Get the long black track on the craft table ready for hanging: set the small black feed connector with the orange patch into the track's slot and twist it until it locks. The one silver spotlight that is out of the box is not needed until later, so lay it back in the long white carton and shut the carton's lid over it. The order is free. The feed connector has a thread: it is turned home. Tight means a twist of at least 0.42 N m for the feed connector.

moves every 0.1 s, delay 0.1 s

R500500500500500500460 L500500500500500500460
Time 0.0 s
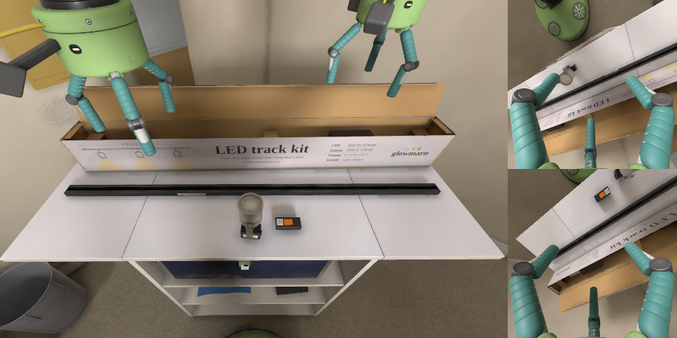C546 R547543343500600500400500500102e578502283 L459546313500600500400500500102e403503273

R500503502500503500460 L500503504500503500460
R500508505500507500460 L499507510500507500460
R500514510501513500460 L498513518501513501460
R500519514501517501482 L498518525501517501481
R500522517501520501500e501511511 L498521530501520501500
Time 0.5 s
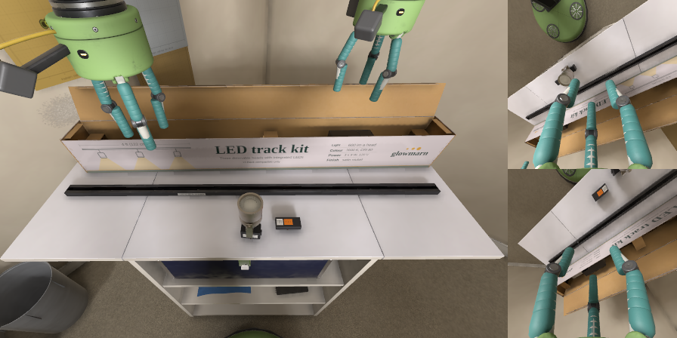C546 R547546346500600501401500513062e578503285 L458549318499600501401499513044e403505277

R500524517501521501500e501514512 L497523532501521501500
R500525518501522501500e501515513 L497523532501522501500
R500525517501522501500e501515513 L497523532501522501500
R500524517501522501500e500515513 L497522532501523501500
R500524517501522501500e498513511 L497523532502523501500
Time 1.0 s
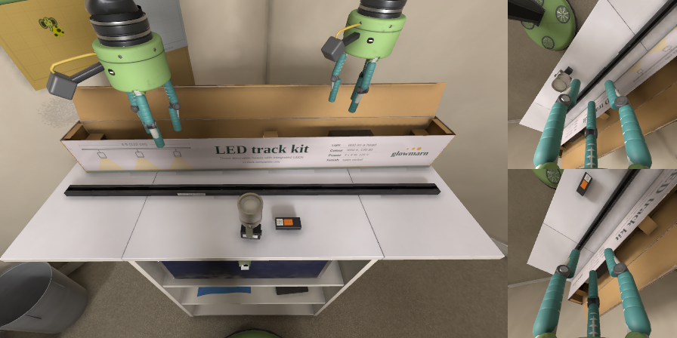C546 R547557353499600502410498544044e578509290 L457559332499600502410498544044e406512285

R500525518501523501500e497514510 L497523532502523501500
R500525518501523501500e497515511 L497523532502522501500
R500525517501522501500e498516512 L497522532501522501500
R500524517502522501500 L497523532501522501500
R500524517502522501500 L498523532501523501500
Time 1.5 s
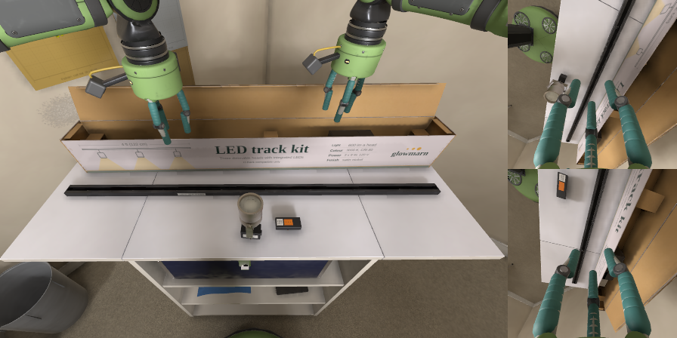C546 R547568361498600504430496571044e577516295 L456569345498600504430496571044e410519292

R500524517502522501500 L498523532502523501500
R500524518501522501500e492517512 L497522532502523501500
R500524518501522501500e493519512 L497523532502522501500
R500525517501523501500 L497523532502522501500
R501525517501523501500 L497523532502522501500
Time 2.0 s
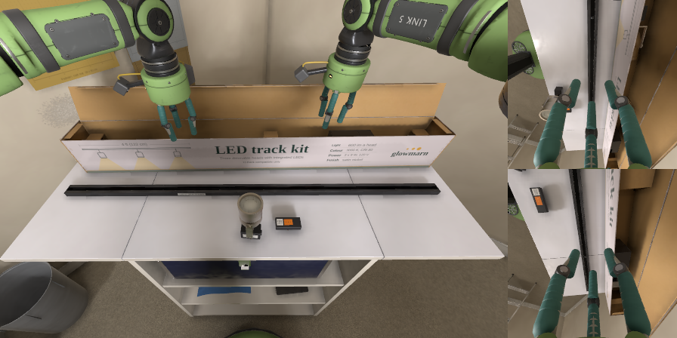C546 R547578369499600506458494590044e574522300 L455579359499600506458494591044e415526299

R500525517501522501500 L497523532501523501500
R500524517501522501500 L497523531501523501500
R500526518501521501500 L498525532501522501500
R500529520502521501500 L498527533502520501500
R500532521501516501500 L498530531502516501500
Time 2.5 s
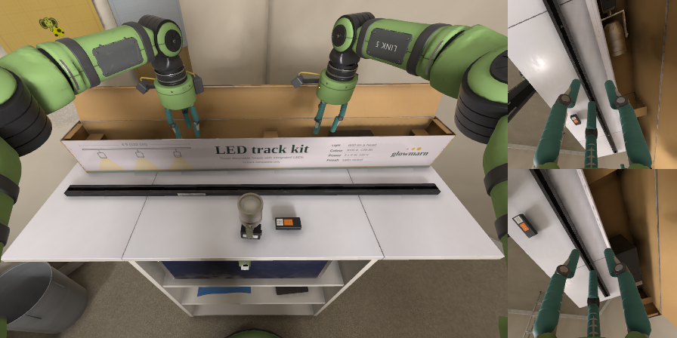C546 R547590376499600508490492599044e568530305 L454590373500600507490493599044e425536306

R500533521501510500500 L498532527
R499526516 L499526518501504500500
R499515509 L500515510
hold
hold
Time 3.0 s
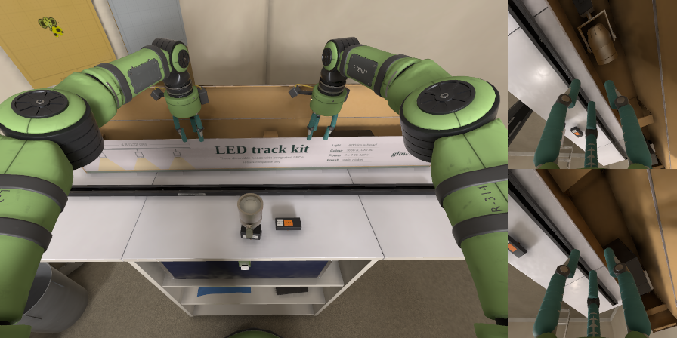C547 R547599382500600508499492600044e560540308 L453599381500600508498492600044e433543309

hold
R500501500 L500501500
R500512501 L499512501
R500525501499500500500 L499525500499500500500e501509502
R500539500498500500500 L500538499498500500500
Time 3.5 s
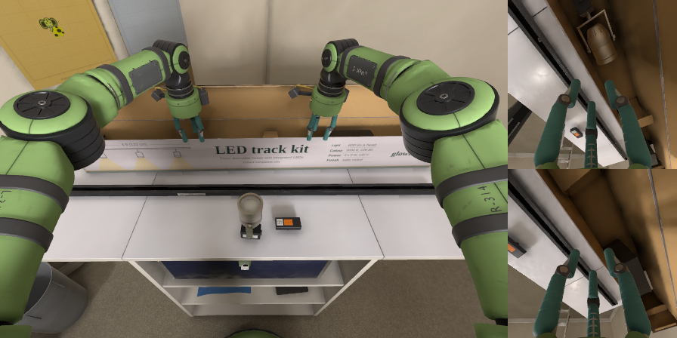C546 R547602382500600509499491600044e561542309 L453602381500600509498491600044e433545309

R500545500 L501544500
R500544500498500500500 L501543500498500500500
R500537499 L500537499
R500524495498500500500 L500524496498500500500
R500512492498500500500 L500513493498500500500
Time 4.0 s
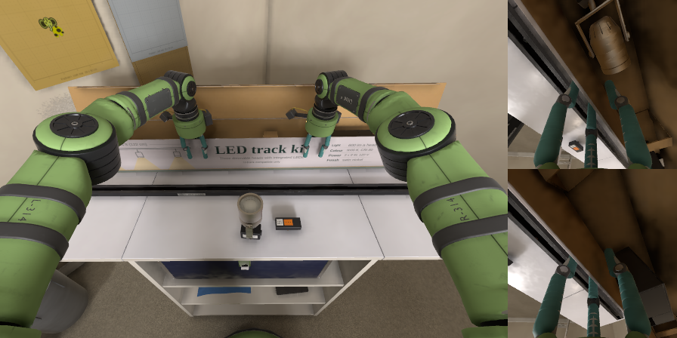C547 R547619382500600506499494600044e558552310 L453619380500600506498494600044e435553310

R501503489497500500500 L500504491497500500500
R501499490497500500500 L500500491497500500500
L500499494
R500499497 L500499497
hold
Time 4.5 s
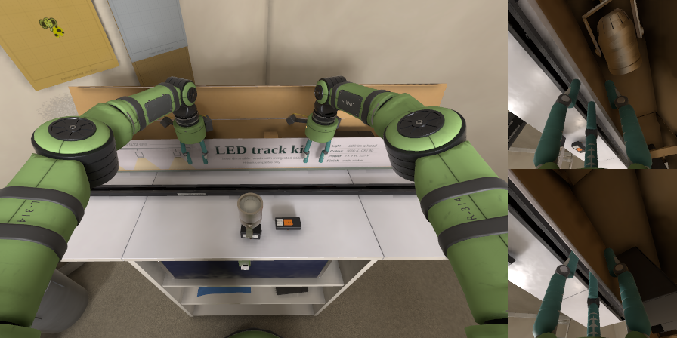C546 R547620379500600502499498600044e561551310 L453620377500600502498498600044e434554309

hold
hold
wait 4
R500499495 L500499495
R500499491 L500499490499501500500
R500499486 L500499484
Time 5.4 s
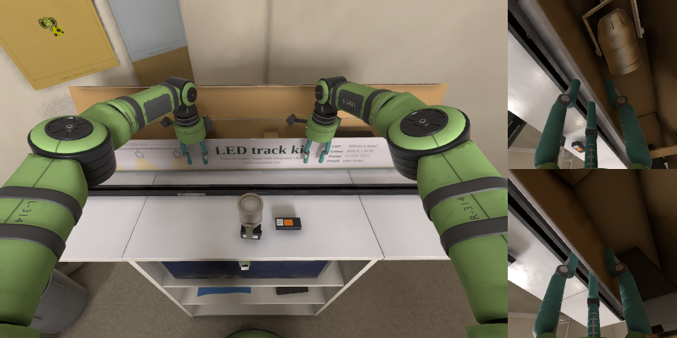C547 R547620377500600502499498600044e563549309 L453620376500600502498498600044e432553309

R500499483499500500500 L500499480e476488494
R499499481499501500500 L499499477499500500500
R499499480 L499499476
R500499479499501500500 L499499477
R500499479e521492493 L500499478499501500500
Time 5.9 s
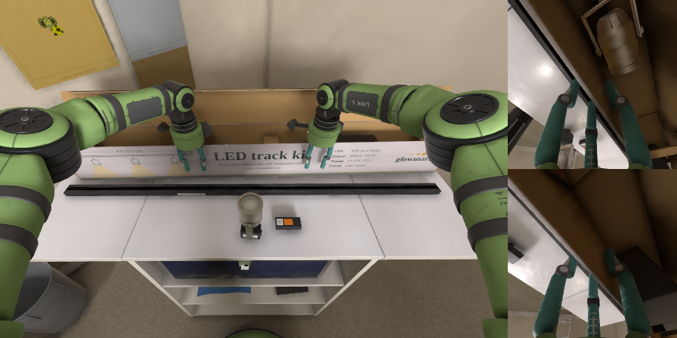C546 R547620370500600501499499600044e572542307 L453620368500600501499499600044e421548306

R500499480e521496493 L500499481
R500499482e519498494 L500499484
R500500484 L500499490
R500500487499501500500 L500500495499500500500
R500500492 L500500498
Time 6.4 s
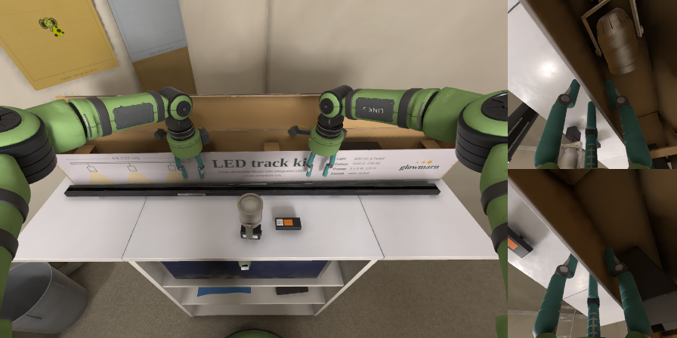C546 R547620362500600501500499600044e579541304 L453620362500600501500499600044e416546304

R500500496
hold
hold
hold
R500490504 L500487502500500500540
R500480509 L500474504500500500540
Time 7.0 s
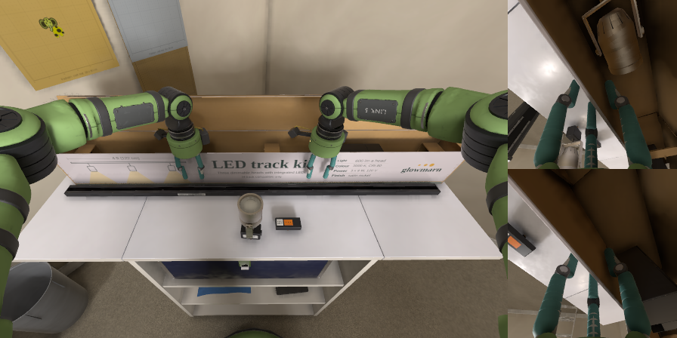C546 R547620362500600500500500600044e580541304 L453620362500600500500500600044e416546305

R500463510 L501456505500500500540
R500453505500499500500 L501448500500500500530
R500446498501499500500 L506444490
R500448492503500500500 L511447478e492469489
R501465480508500500500 L522460469502501503500
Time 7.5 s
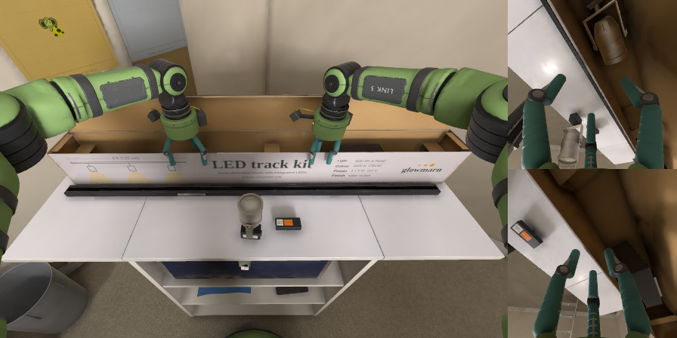C546 R547603364500600500500500600044e580533301 L454601361500600500500500600088e415537302

R501484469512500500500e536474471 L530475465503501506500
R501500463514500500500 L540489463505501509500
R501504464513500501500 L545495463506500511500
R500504474509500501500 L548499462506501512500
L548500461506501512500e539480505
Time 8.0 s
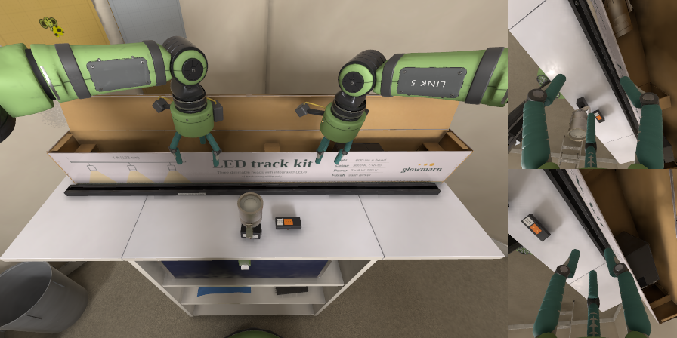C546 R547597351500598518500482598044e594524290 L469591346489599507501493600088e420526302

L548501461506501511500e545480505
R499501500 L547500461507500511500
L548503461507501512500
L548506461508501513500
L547512462508501515500
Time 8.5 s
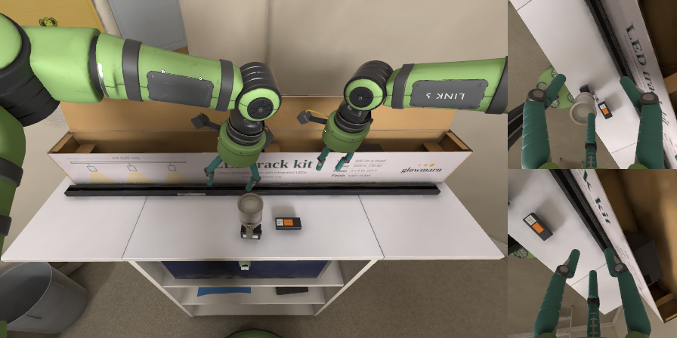C546 R547597349500598520500480598044e595524289 L490592329472594518504483598088e443520303

L544516464509501515500
L539517469508501514500e571506489
L532516474507501512500
R500500500 L521511482505500508500
L511506490
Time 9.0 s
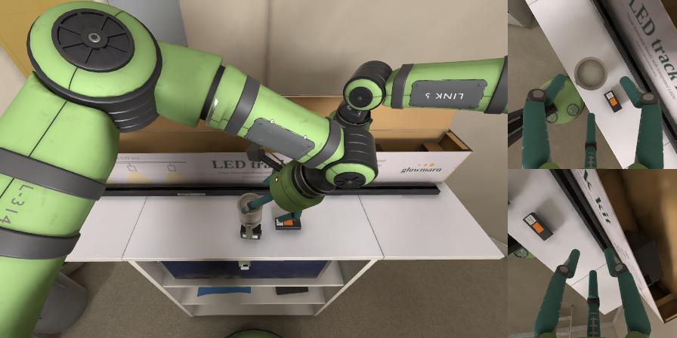C546 R547597349500598520500480598044e595524289 L507599315453583529511472596088e471522298

L503502497501500501500
hold
L499500501
hold
hold
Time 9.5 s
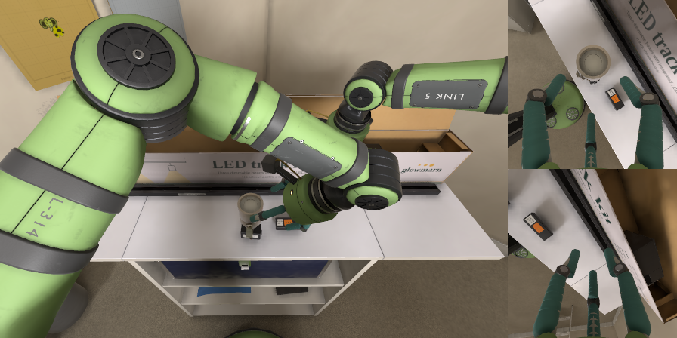C546 R547597349500598520500480598044e595524289 L508600313451582531511471595088e473523298

L495509503
L489518507
L483526511
L482528512
L484525510
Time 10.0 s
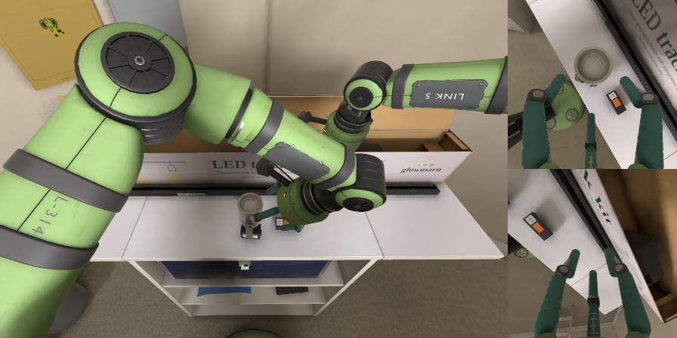C546 R547597349500598520500480598044e595524289 L505605316451582530511471595088e471526301

L488520507
L493512504
hold
hold
hold
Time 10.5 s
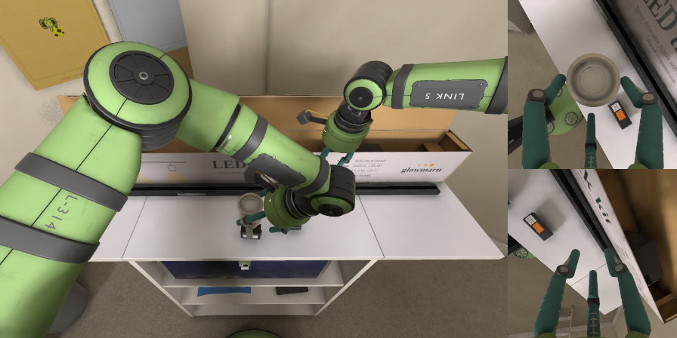C546 R547597349500598520500480598044e595524289 L501612318451582530511471595088e469529302

L501500500500500500468
hold
hold
hold
L500498500
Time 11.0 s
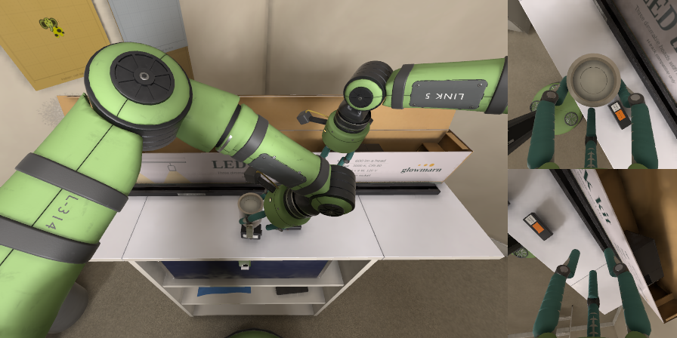C546 R547597349500598520500480598044e595524289 L501612318451582531511471595070e469529302

L499488502499500499500
L498475505499499497500e488482497
L494460514499497493500
L490453522499495489500
L486450531499494485500
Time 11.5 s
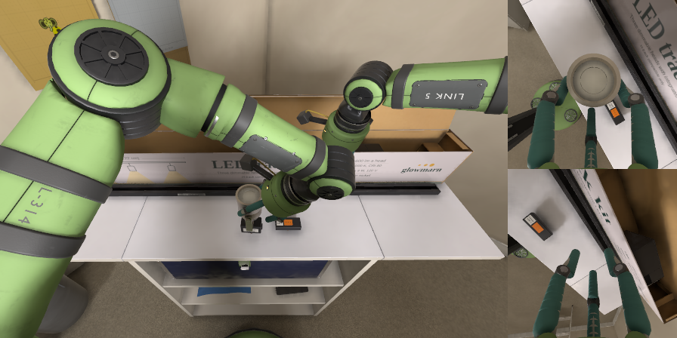C546 R547597349500598520500480598044e595524289 L499601322456585528507472596070e461522302

L484451537498493482500
L484451540498492481500
L484451540498492481500e455490495
L485451539499492481500e462492493
L485453539499492481500e467495494
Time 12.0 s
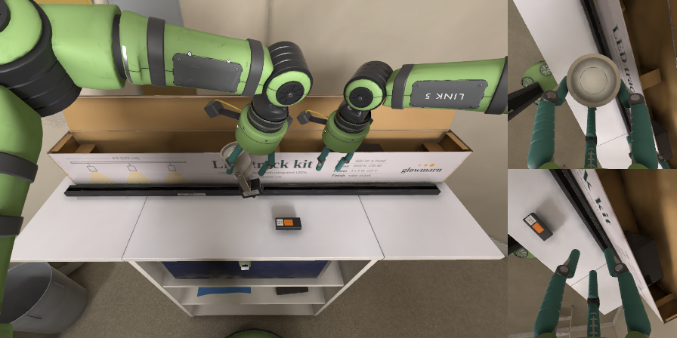C546 R547597349500598520500480598044e595524289 L493580338479596521488476596070e440516300

L484460540499492480500e471501497
L483470541498492480500e475507500
L482483542498492479500e478514503
L483492543498492479500e481519505
L483497543498491479500e484521506
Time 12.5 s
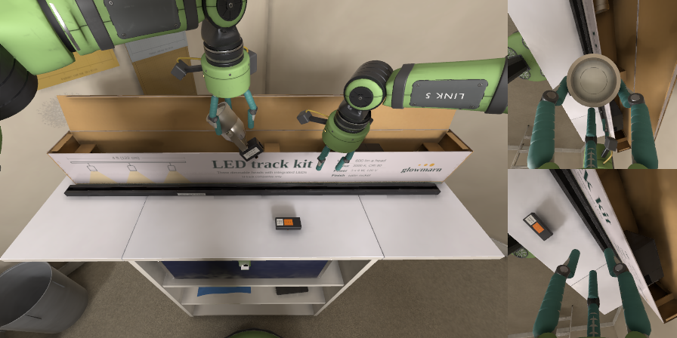C546 R547597349500598520500480598044e595524289 L486568356507598517471486595070e429520301

L484499542498491480500e489522507
L484499541499491480500e494521508
L484499540499492481500e499521508
L486499535499493483500e503518507
L488499528499494486500
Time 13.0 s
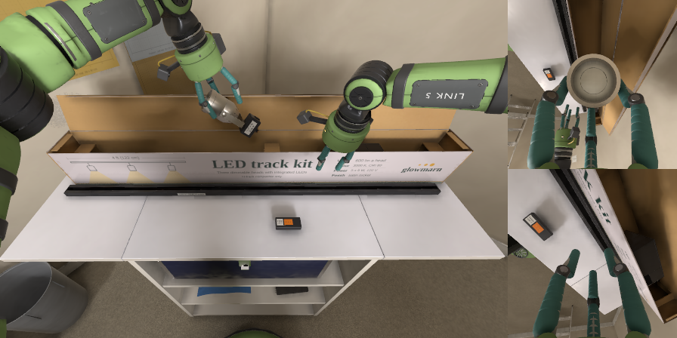C546 R547597349500598520500480598044e595524289 L479568374534593516457500590070e427529304

L494499517500496491500
hold
L501498501500500499500
hold
hold
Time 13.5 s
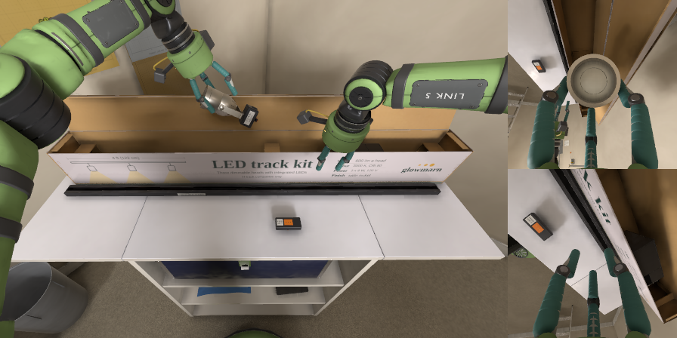C546 R547597349500598520500480598044e595524289 L477568378541590516454504589070e429532306

hold
L499512501499500500500
L499526501498500500500
L499543502496500500500
L500553503496500499500
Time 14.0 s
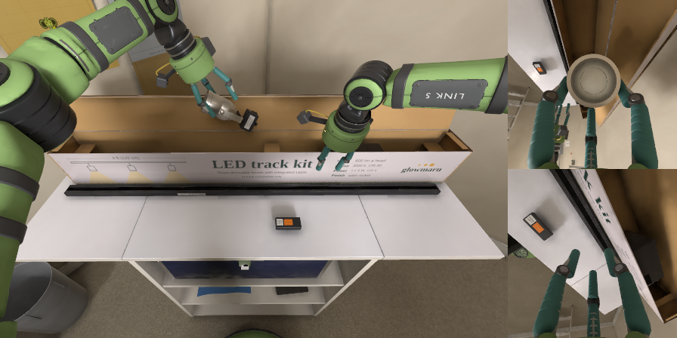C546 R547597349500598520500480598044e595524289 L477575379540590514454506589070e429535307

L500559503495500499500
L500562502496500500500e503529505
L500561502497500500500e505527504
L499561501498500500500
L495560501
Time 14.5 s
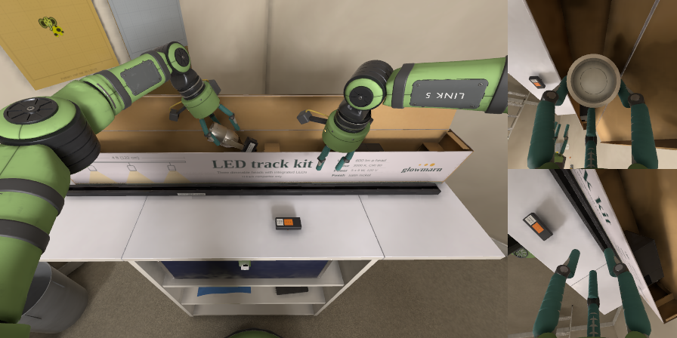C546 R547597349500598520500480598044e595524289 L477601380541591509455512588070e430548309

L490559501499500500500
L484552501
L482545500
L486534499
L492529499
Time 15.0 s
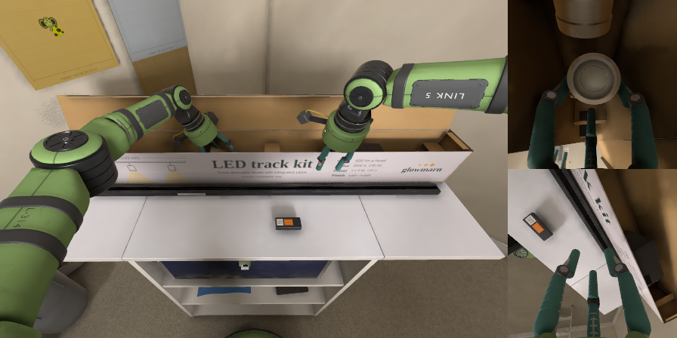C546 R547597349500598520500480598044e595524289 L471623380541591508454513588070e430561309

L498522500499500501500
L501518500
L501511499
hold
hold
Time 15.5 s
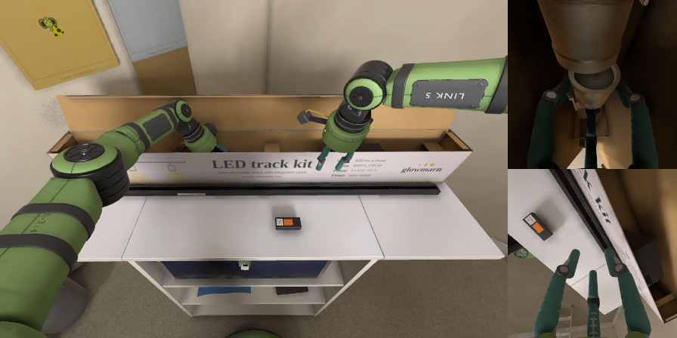C546 R547597349500598520500480598044e595524289 L471630380541591508455513588070e433565309

hold
L500501500500500501500
hold
hold
hold
L500501500500500501510
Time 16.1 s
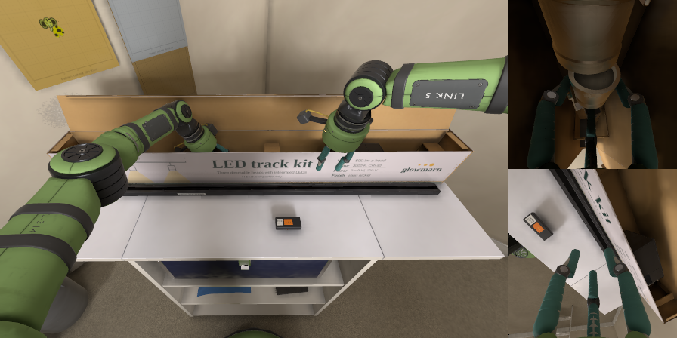C546 R547597349500598520500480598044e595524289 L471630380541591508454513588070e433565309

L500501500500500501504
L500499500
L500488499499500500500
L500474499
L500457501e490474502
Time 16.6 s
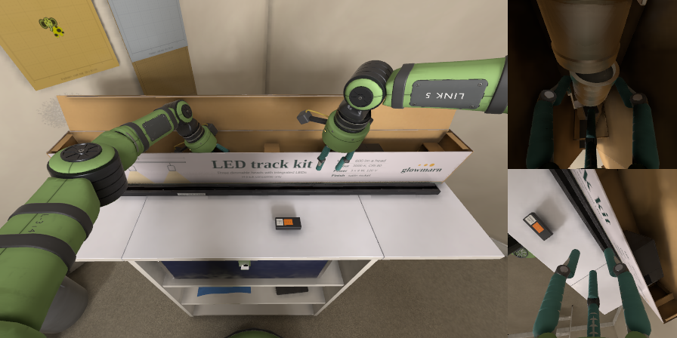C546 R547597349500598520500480598044e595524289 L471629380540591508454512588074e431563309

L499446500
L500439500
L500437499501500501500
L500437497504502504500
L500439495508504507500e484460492
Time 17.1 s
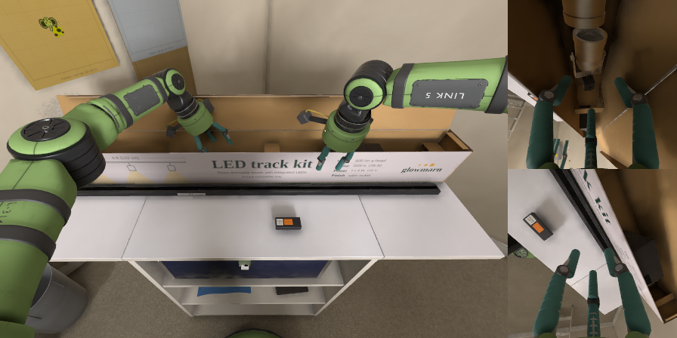C546 R547597349500598520500480598044e595524289 L471605380540591509454512588074e427549308

L499442494512506510500e482458489
L499445493515507512500
L498448493516507513500
L497451495517507513500
L493461502516507513500
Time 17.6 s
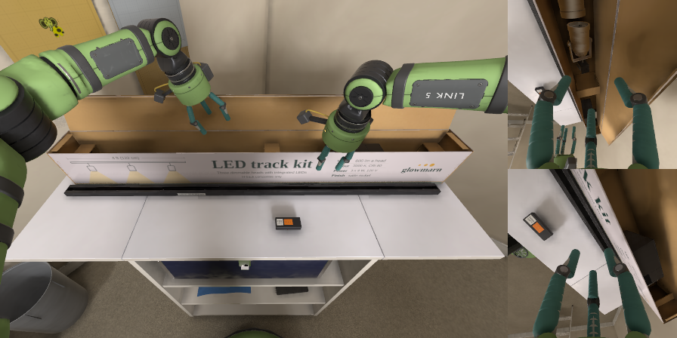C546 R547597349500598520500480598044e595524289 L470580378527593524462487592074e419532303

L488471510516507514500
L484482518516507514500
L482488524516507514500
L480491526516507513500e498494497
L480491526517507513500e497494497
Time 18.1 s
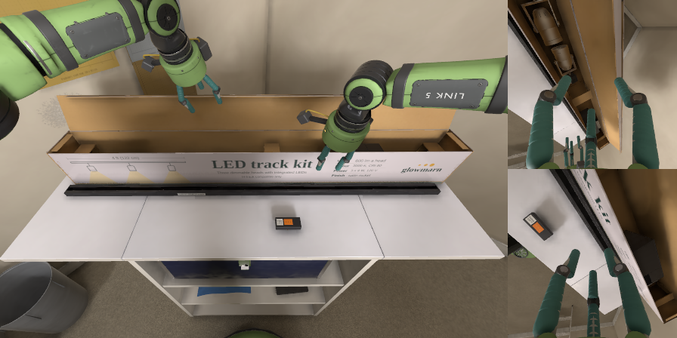C546 R547597349500598520500480598044e595524289 L464569383511589545478458588074e418527301

L480490525517507513500
L481491526517507513500
L482493534515506512500
L485497544512505510500
L491507550507503506500
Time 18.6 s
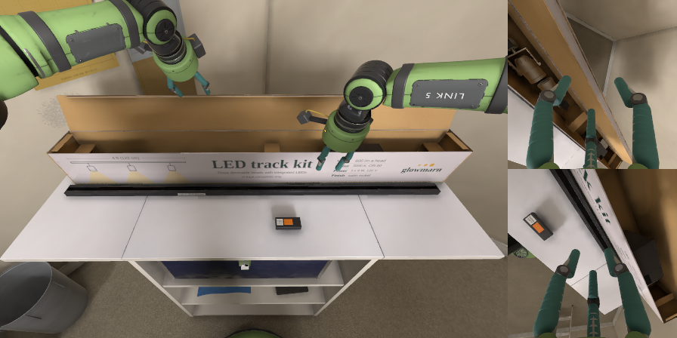C546 R547597349500598520500480598044e595524289 L456565396501576565496435576074e419527301

L496516550
L500527539
L501531526501500500500
L500524512
L499513504
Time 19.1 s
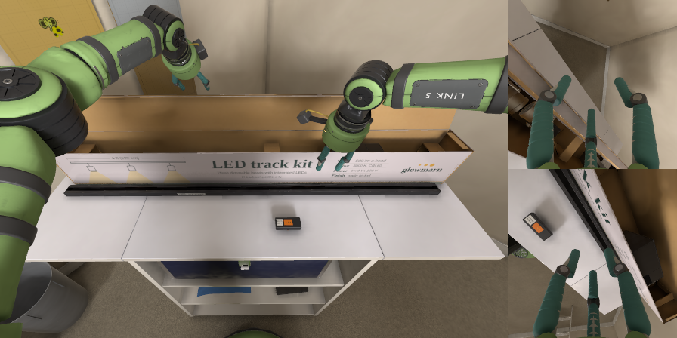C546 R547597349500598520500480598044e595524289 L454574413500574568501432574074e433538308

hold
hold
L501500500
L501500500
L501501492
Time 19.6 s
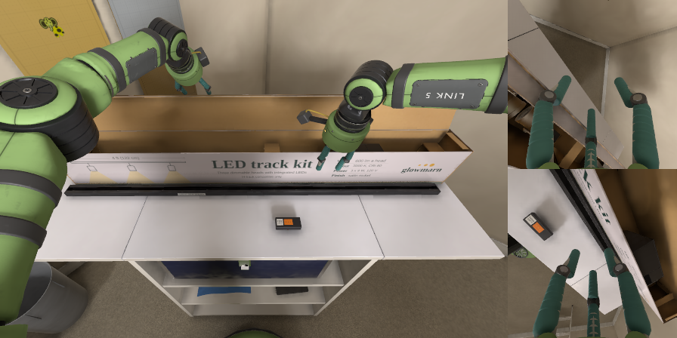C546 R547597349500598520500480598044e595524289 L454576414500573568500432573074e433539308

L500503482e473487491
L499501469e460480486
L499499459e457477481
L499504452e457481479
L499511452e461486479
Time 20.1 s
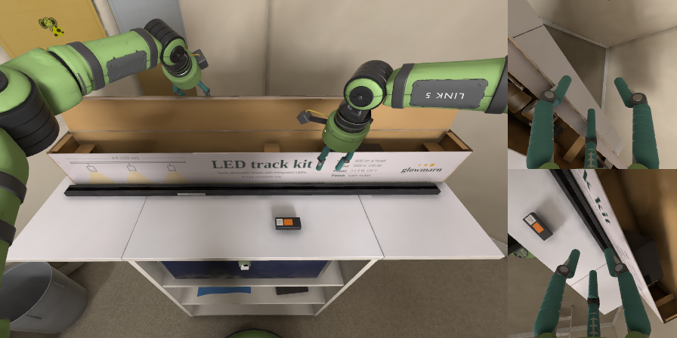C546 R547597349500598520500480598044e595524290 L455575403500573569500431573074e418531303

L499517455
L500521458
L500526461
L501530464
L500535469
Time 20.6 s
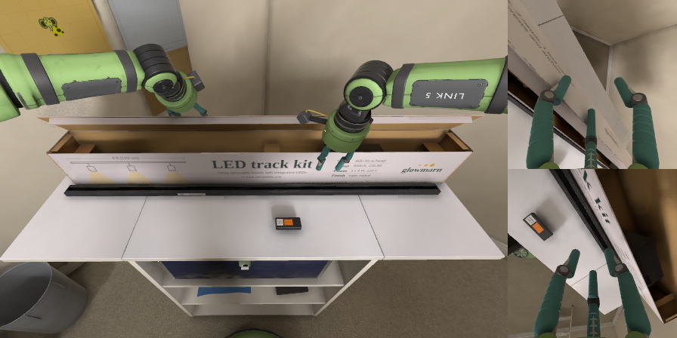C546 R547597349500598520500480598044e595524289 L454582384500573568500432573074e405530295

L500537475e489510496
L500532483
L501526490
L501519494
L500516496
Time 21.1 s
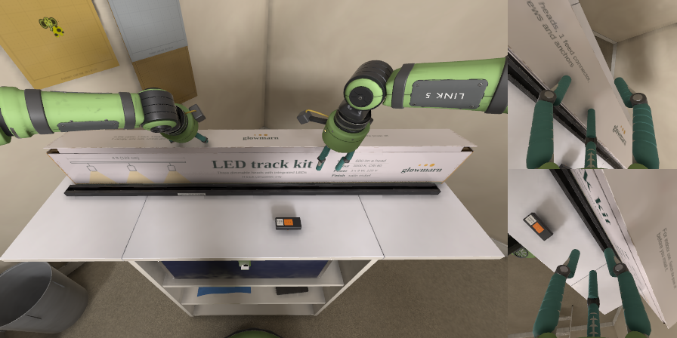C546 R547597349500598520500480598044e595524289 L455596375500573568500432573074e402534295

L500510498
hold
hold
hold
R500507502502500500500 L499496494498500500470
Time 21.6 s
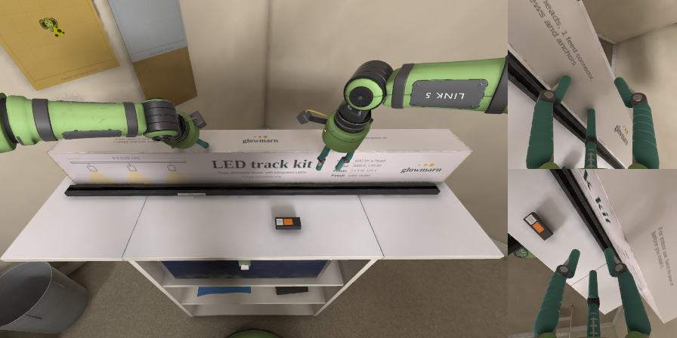C546 R547597349500598520500480598044e595524290 L455598375500572569500431572074e402535295

R500515503505500500500e505508500 L499487486497500500500
R500524503508500500500e508516501 L500485469495500500500
R500527503509500500500e508518502 L501489456493500500500
R500532502510500500500e508520503 L500509449490500500500
R500535503511500500500e509525503 L498527454489500500500
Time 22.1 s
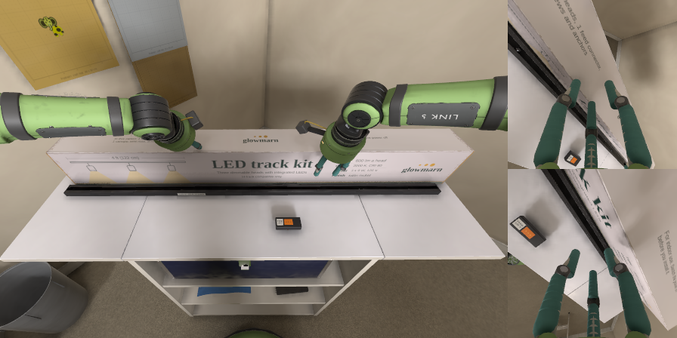C546 R547606350500595530500470595044e597529290 L454594362500578563500437578044e397532290

R499539505511500500500e507526504 L497546466488500500500
R499538507510500500500e504527505 L496557477489500500500
R500536507508500500500e501526506 L498561490490500500500
R500532506507500500500e503527504 L498560498492500500500
R500527505506500501500e501525504 L500551504494500500500
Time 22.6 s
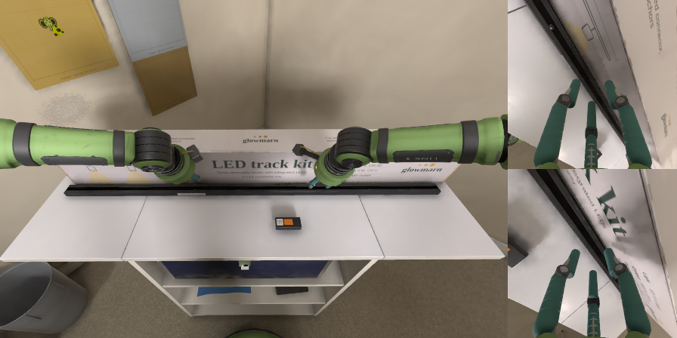C546 R547622352500590543500457590044e599541292 L453617352500586550500450586044e397540292

R501522505e500518503 L500542506496500500500
R501514508503500500500e497511504 L500525509498500500500
R500507511 L500512511
R500501516501500500500 L500502515
R500500520 L500500518
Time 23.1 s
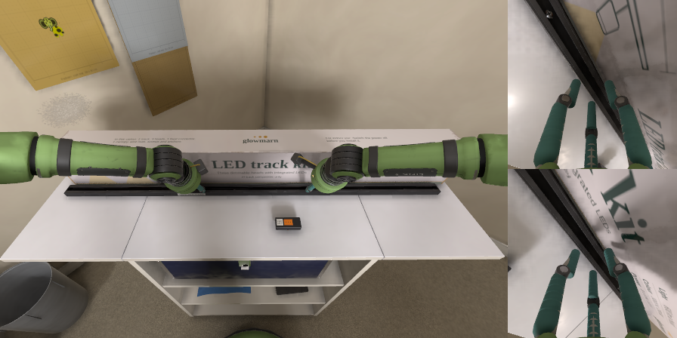C546 R547629356500588547500453588044e598546294 L453629356500588547500453588044e401546296

R501499523 L500499522
R500500525 L500500524
R500501526 L500500526
R500501527 L500501526
R500501526 L500501526
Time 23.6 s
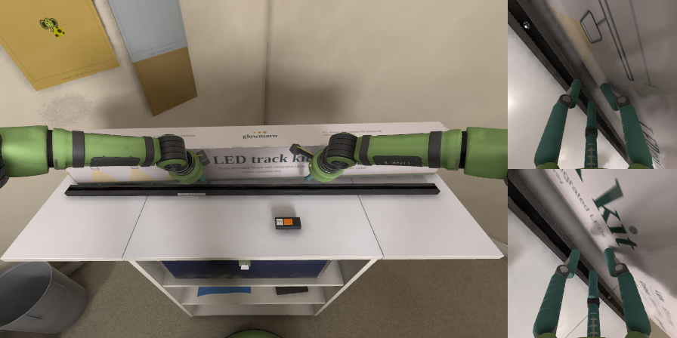C546 R547628367500588547500453588044e594547298 L454628366500588547500453588041e405547299

R500500524 L500502524500500501500e514500508
R500500521 L500501521
R500500518 L500501517
L500501511
hold
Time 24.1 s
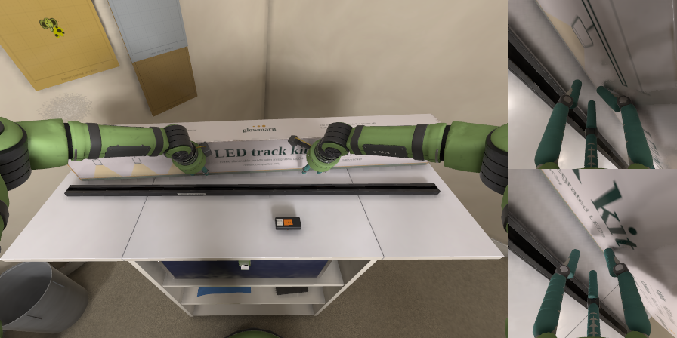C546 R547628375500588547500453588044e589549300 L454628373499588547501453588040e410547302

hold
R500501501
hold
R500500500 L500500500
R500495491 L500497495
R500490480499500501500 L500493488
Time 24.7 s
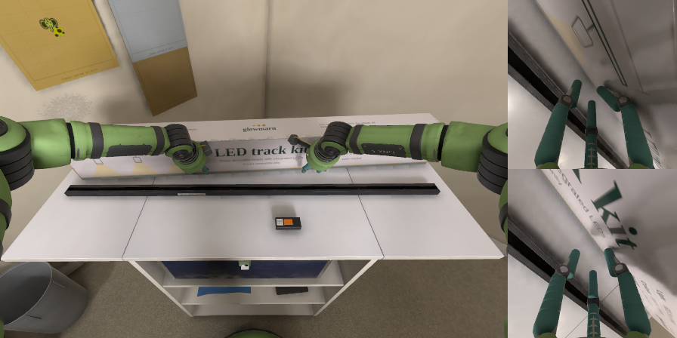C546 R547628374500588547500453588044e590549300 L454628373499588547501453588040e410547302

R496485466497500500500 L499488481
R489484456493500500500e512482490 L499485475
R481486450489500500500e503480495 L496480472
R475490447485500500500e497483499 L492476473
R471494447482500499500 L487473476
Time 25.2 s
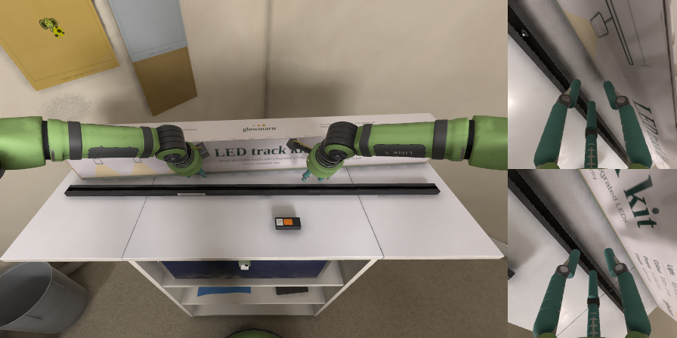C546 R542622357499593538501462593044e594542296 L452621364499588547501453588044e403542297

R469494447481500499500 L485471479
R468494447481500499500 L485469480
R468495447481500500500 L485469481
R469500448481500500500 L486471482e483485479
R472507453483500500500 L487474484
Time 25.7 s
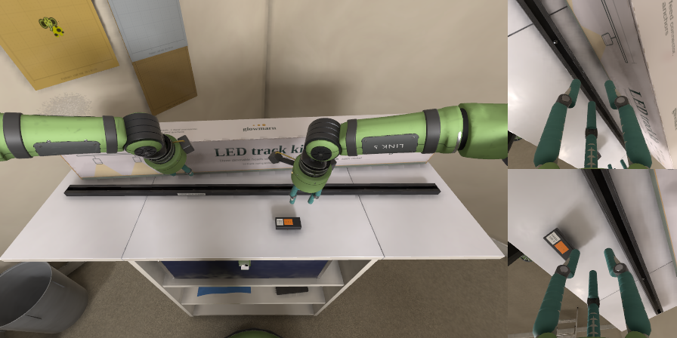C546 R529619334500599511500489599044e588539299 L446608355499588547500453588044e393536288

R481518467488500500500 L489478486
R490524482493499500500e488511508 L490483489
R497521494 L494489493
hold
hold
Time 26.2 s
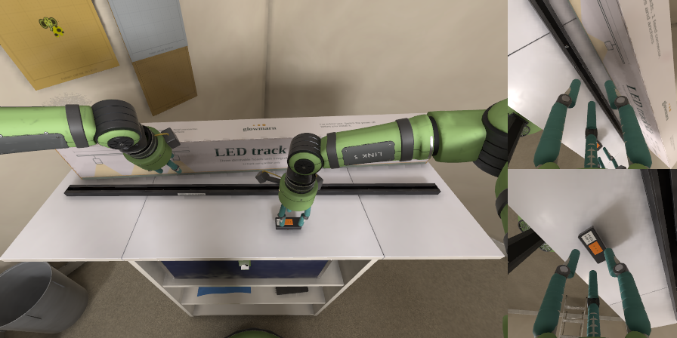C546 R523627325500600500500500600044e583542302 L442601350499588547501453588044e389533282

hold
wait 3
R500500501
hold
hold
hold
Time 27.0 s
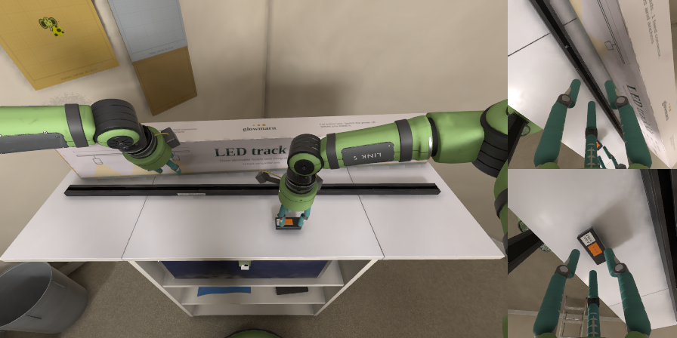C546 R523627325500600500500500600044e583542302 L442601350499588547501453588044e389533282

R500500500500500500536 L500500500500500500540
L500500500500500500540
L500500500500500500540
L500500500500500500529
hold
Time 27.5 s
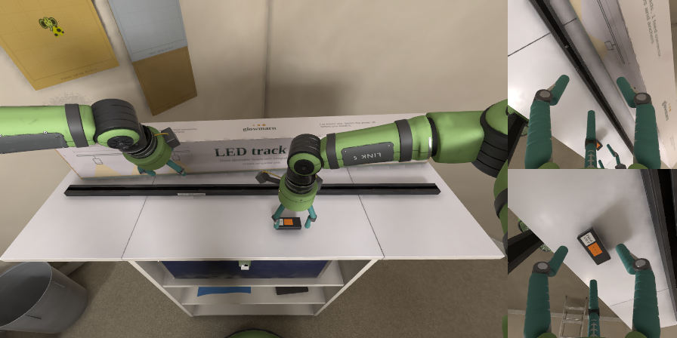C546 R523627325500600500500500600080e583542302 L442601350499588547501453588085e389533282

hold
R500502500
R500512500
R500522500
R500527500500501500500
R500524501
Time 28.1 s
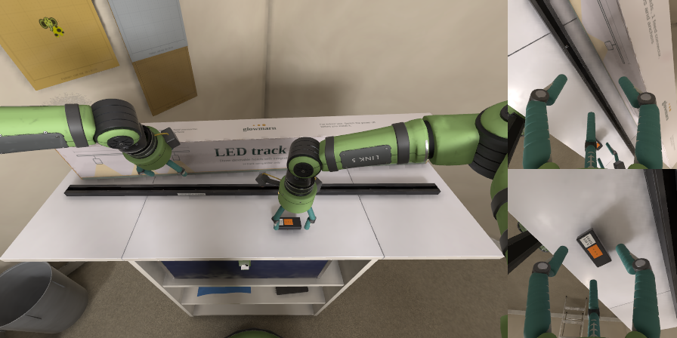C546 R523631325500600500500500600080e583546303 L442601350499588547501453588085e389533282

R500515501
hold
hold
hold
R500500500500500500460
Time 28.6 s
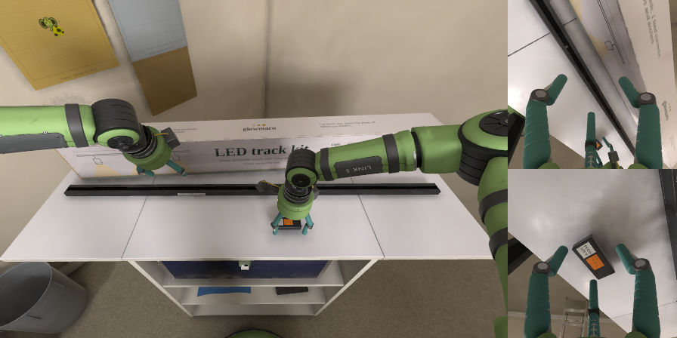C546 R523636326500600500501500600080e582548304 L442601350499588547501453588085e389533282

R500500500500500500460
R500500500500500500460
R500500500500500500460
R500500500500500500490
R500500500500500500490
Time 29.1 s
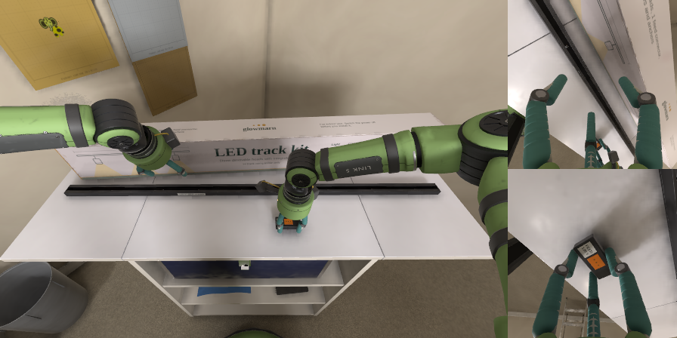C546 R523636326500600500501500600046e582548304 L442601350499588547501453588085e389533282

R500498500500500500490
R500487500
R501475501500498500500
R504471506500492500500
R508477510500486500500
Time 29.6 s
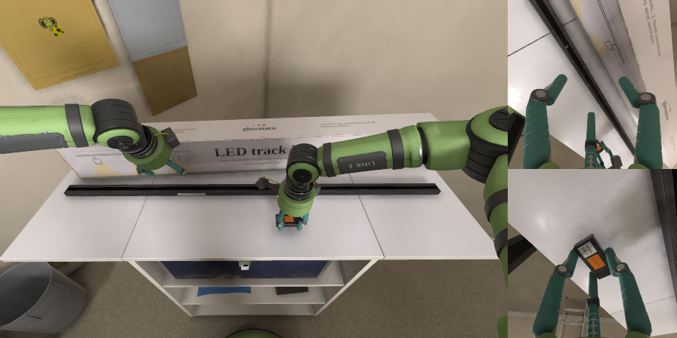C546 R524630326500600500498500600046e583544303 L442601350499588547501453588085e389533282

R512487515500481500500
R514495517500478500500
R514499518500477500500
R514501518500477500500
R513500518500477500500
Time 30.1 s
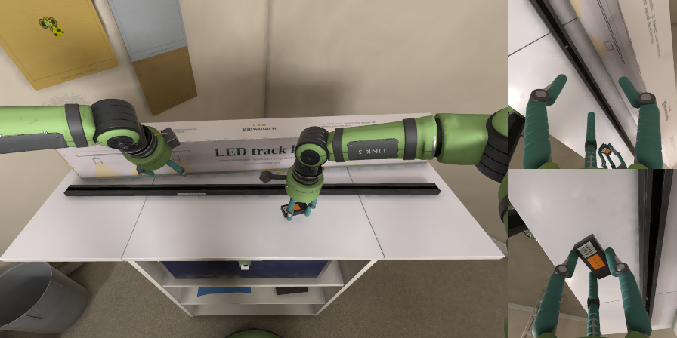C546 R529627333500600500467500594046e586544301 L442601350499588547501453588085e389533282

R513500517500477499500e502500499
R513499518500477499500e502501499
R514500518500477500500e502501499
R514500518500477500500e502502499
R514500517500477500500
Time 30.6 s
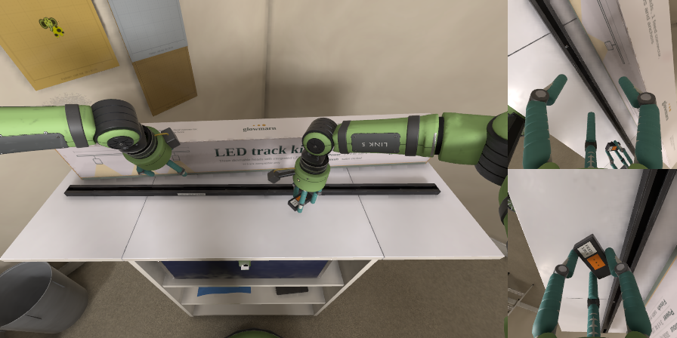C546 R535627341500600500437500577046e587545301 L442601350499588547500453588085e389533282

R514500517501477500500
R513499517501477500500
R513500518500477500500
R513500518500477500500
R514500518500477500500
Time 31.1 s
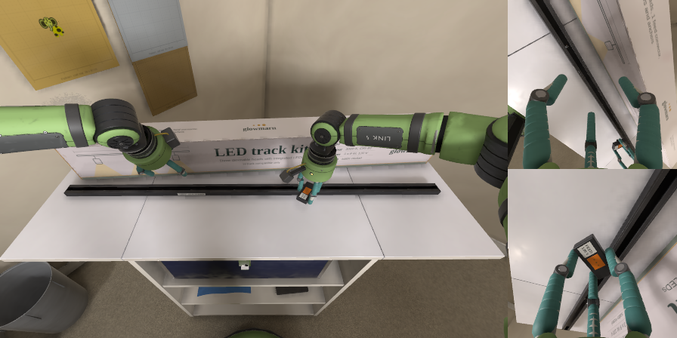C546 R541627348500600500414500551046e587547301 L442601350499588547501453588085e389533282

R514500518500477500500
R514499517500477500500
R513500517500477500500
R513499517501477500500
R512501517501479500500
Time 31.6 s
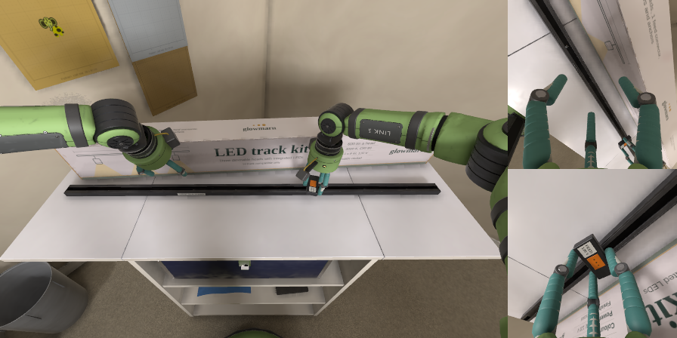C546 R547627356500600500402500519046e586549302 L442601350499588547501453588085e389533282

R510506514501482500500
R508511510500487499500
R505510506500492499500
hold
hold
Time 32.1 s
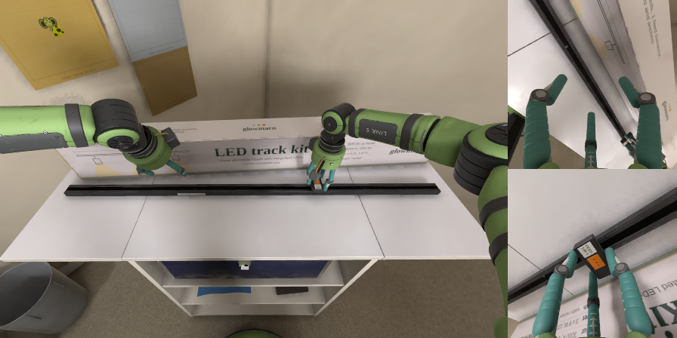C546 R551630360501600500400501500046e585552303 L442601350499588547501453588085e389533282

hold
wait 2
R497502500
R495505500
R495508500
R497509500
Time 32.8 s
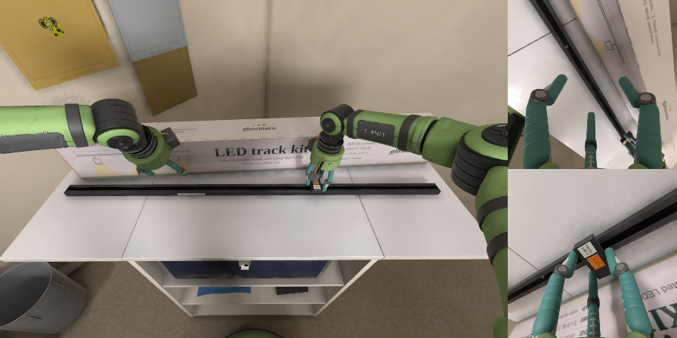C546 R549631360501600500400501501046e584553303 L442601350499588547501453588085e389533282

R499509500
R500509500
R502507500
R503505500
R504502500
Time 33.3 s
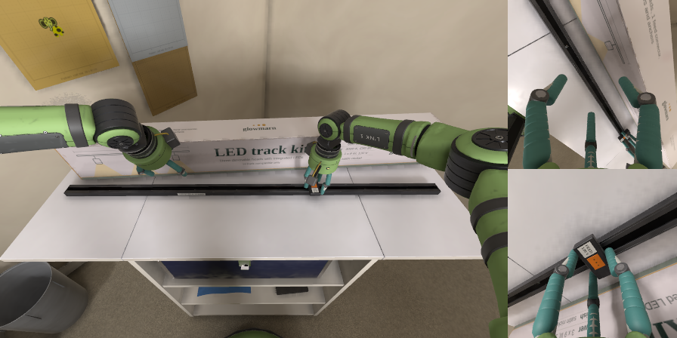C546 R549634360500600500400500501046e583555303 L442601350499588547501453588085e389533282

R505502500500500500500
R505503499
R506502500499501499500
R505502499500508499500
R505502499499516499500
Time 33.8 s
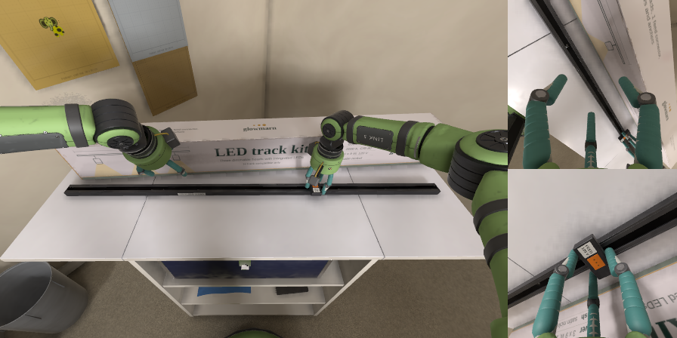C546 R551634360499600500400499502046e585555303 L442601350499588547500453588085e390533282

R503502498499525499500
R503502498499531499500e499496501
R502502497500535499500
R502502497499536499500
R502502498499536499500
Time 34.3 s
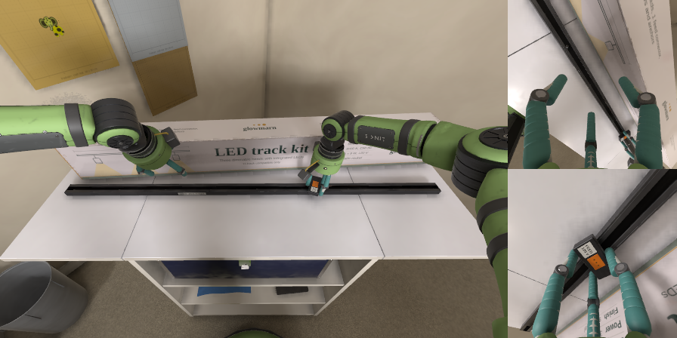C546 R551634359499600501410499544046e585553303 L442600350499588547501453588085e389532282

R501502498499536499500
R501502498499536499500
R501502498499536499500
R500502499499536499500
R500502499499536499500
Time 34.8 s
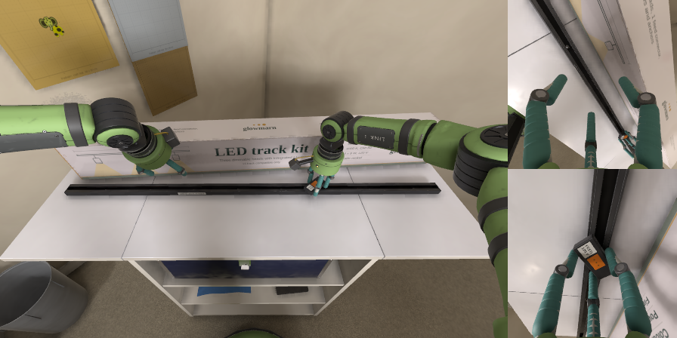C546 R550634359500600500445500583046e585553303 L442600350499588547500453588085e389532282

R500502499500536500500
R500502499500535500500e498495501
R500502500500532500500
R500502500499527500500
R501502501499522500500
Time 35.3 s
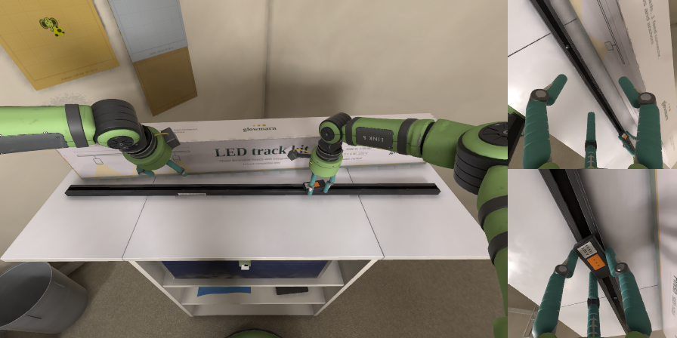C546 R549635358500600501489499599046e584552303 L442601350499588547500453588085e389533282

R501502501499518500500
hold
hold
hold
hold
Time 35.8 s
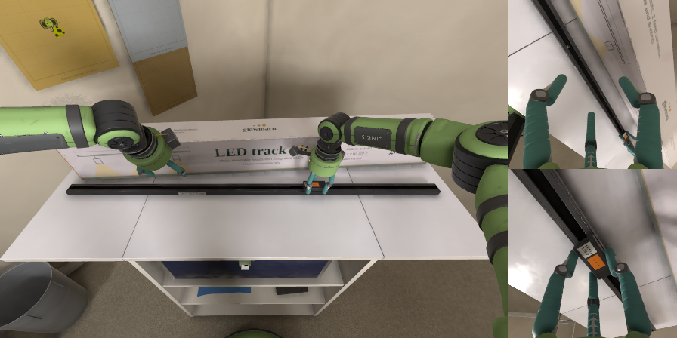C546 R549635358500600500501500600046e584552303 L442601350499588547500453588085e389533282

hold
R502502500499504500538
hold
hold
hold
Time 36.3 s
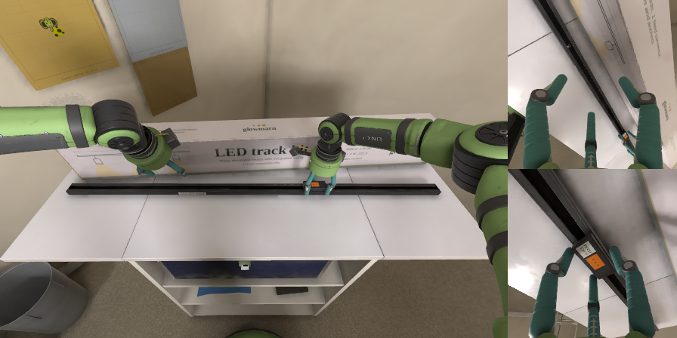C546 R549635358500600500504500600084e583552303 L442601350499588547501453588085e389533282

hold
hold
R499497500
R500488500
R500477499
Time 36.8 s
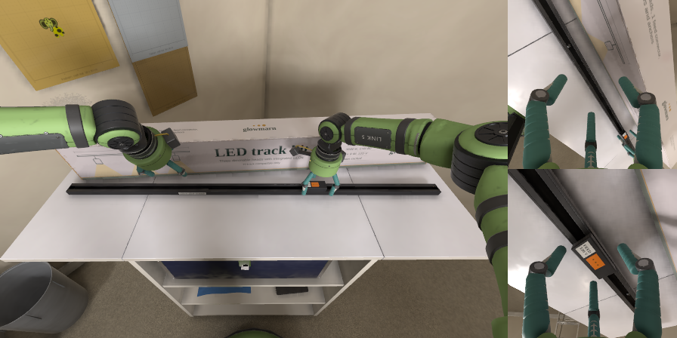C546 R549634358500600499505501600084e583552303 L442601350499588547501453588085e389533282

R501466494
R500462486
R501464476
R502470469500500500500
R503477468
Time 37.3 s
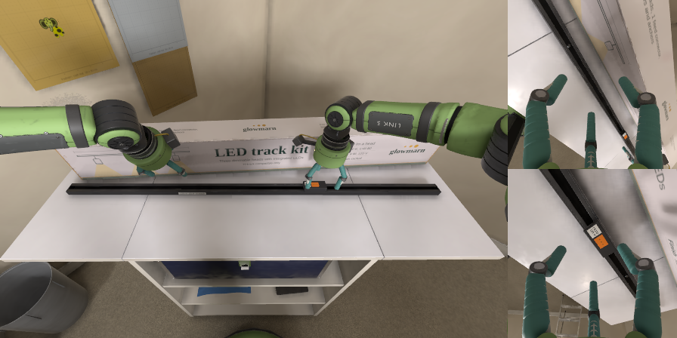C546 R549620351500600500505500600084e591543299 L442601350499588547500453588085e389533282

R502483473
R501490484
hold
hold
hold
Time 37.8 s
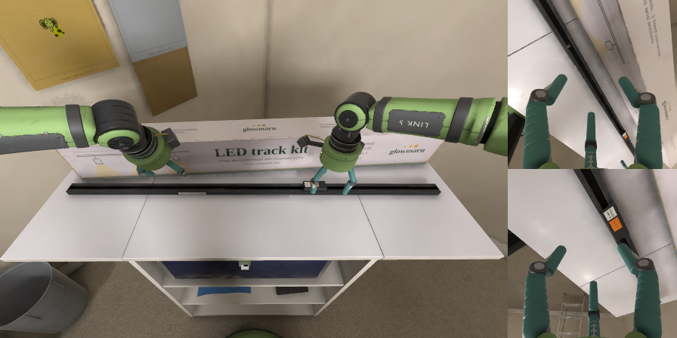C546 R550615344500600500505500600084e595539295 L442601350499588547500453588085e389533282

hold
hold
hold
hold
hold
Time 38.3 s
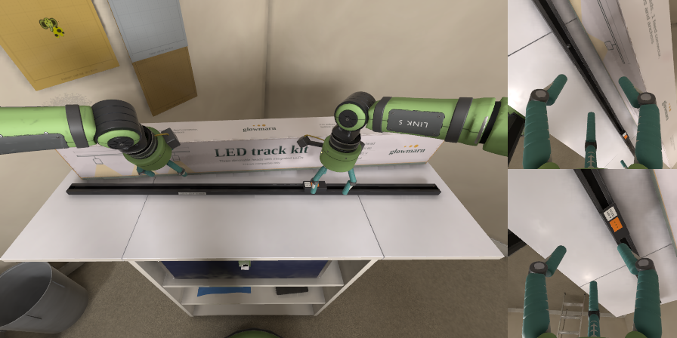C546 R550615344500600500505500600084e595539295 L442601350499588547501453588085e389533282

hold
hold
hold
hold
hold
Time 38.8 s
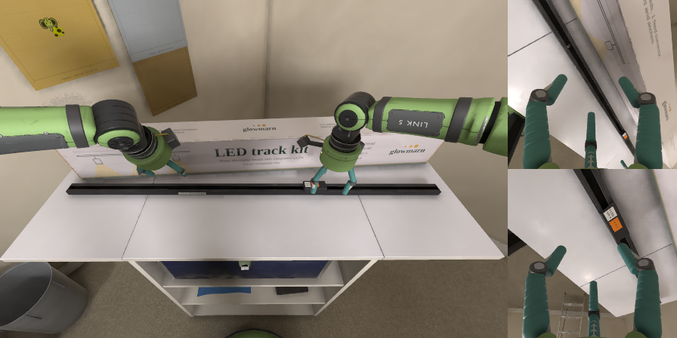C546 R550615344500600500505500600084e595539295 L442601350499588547501453588085e389533282

done
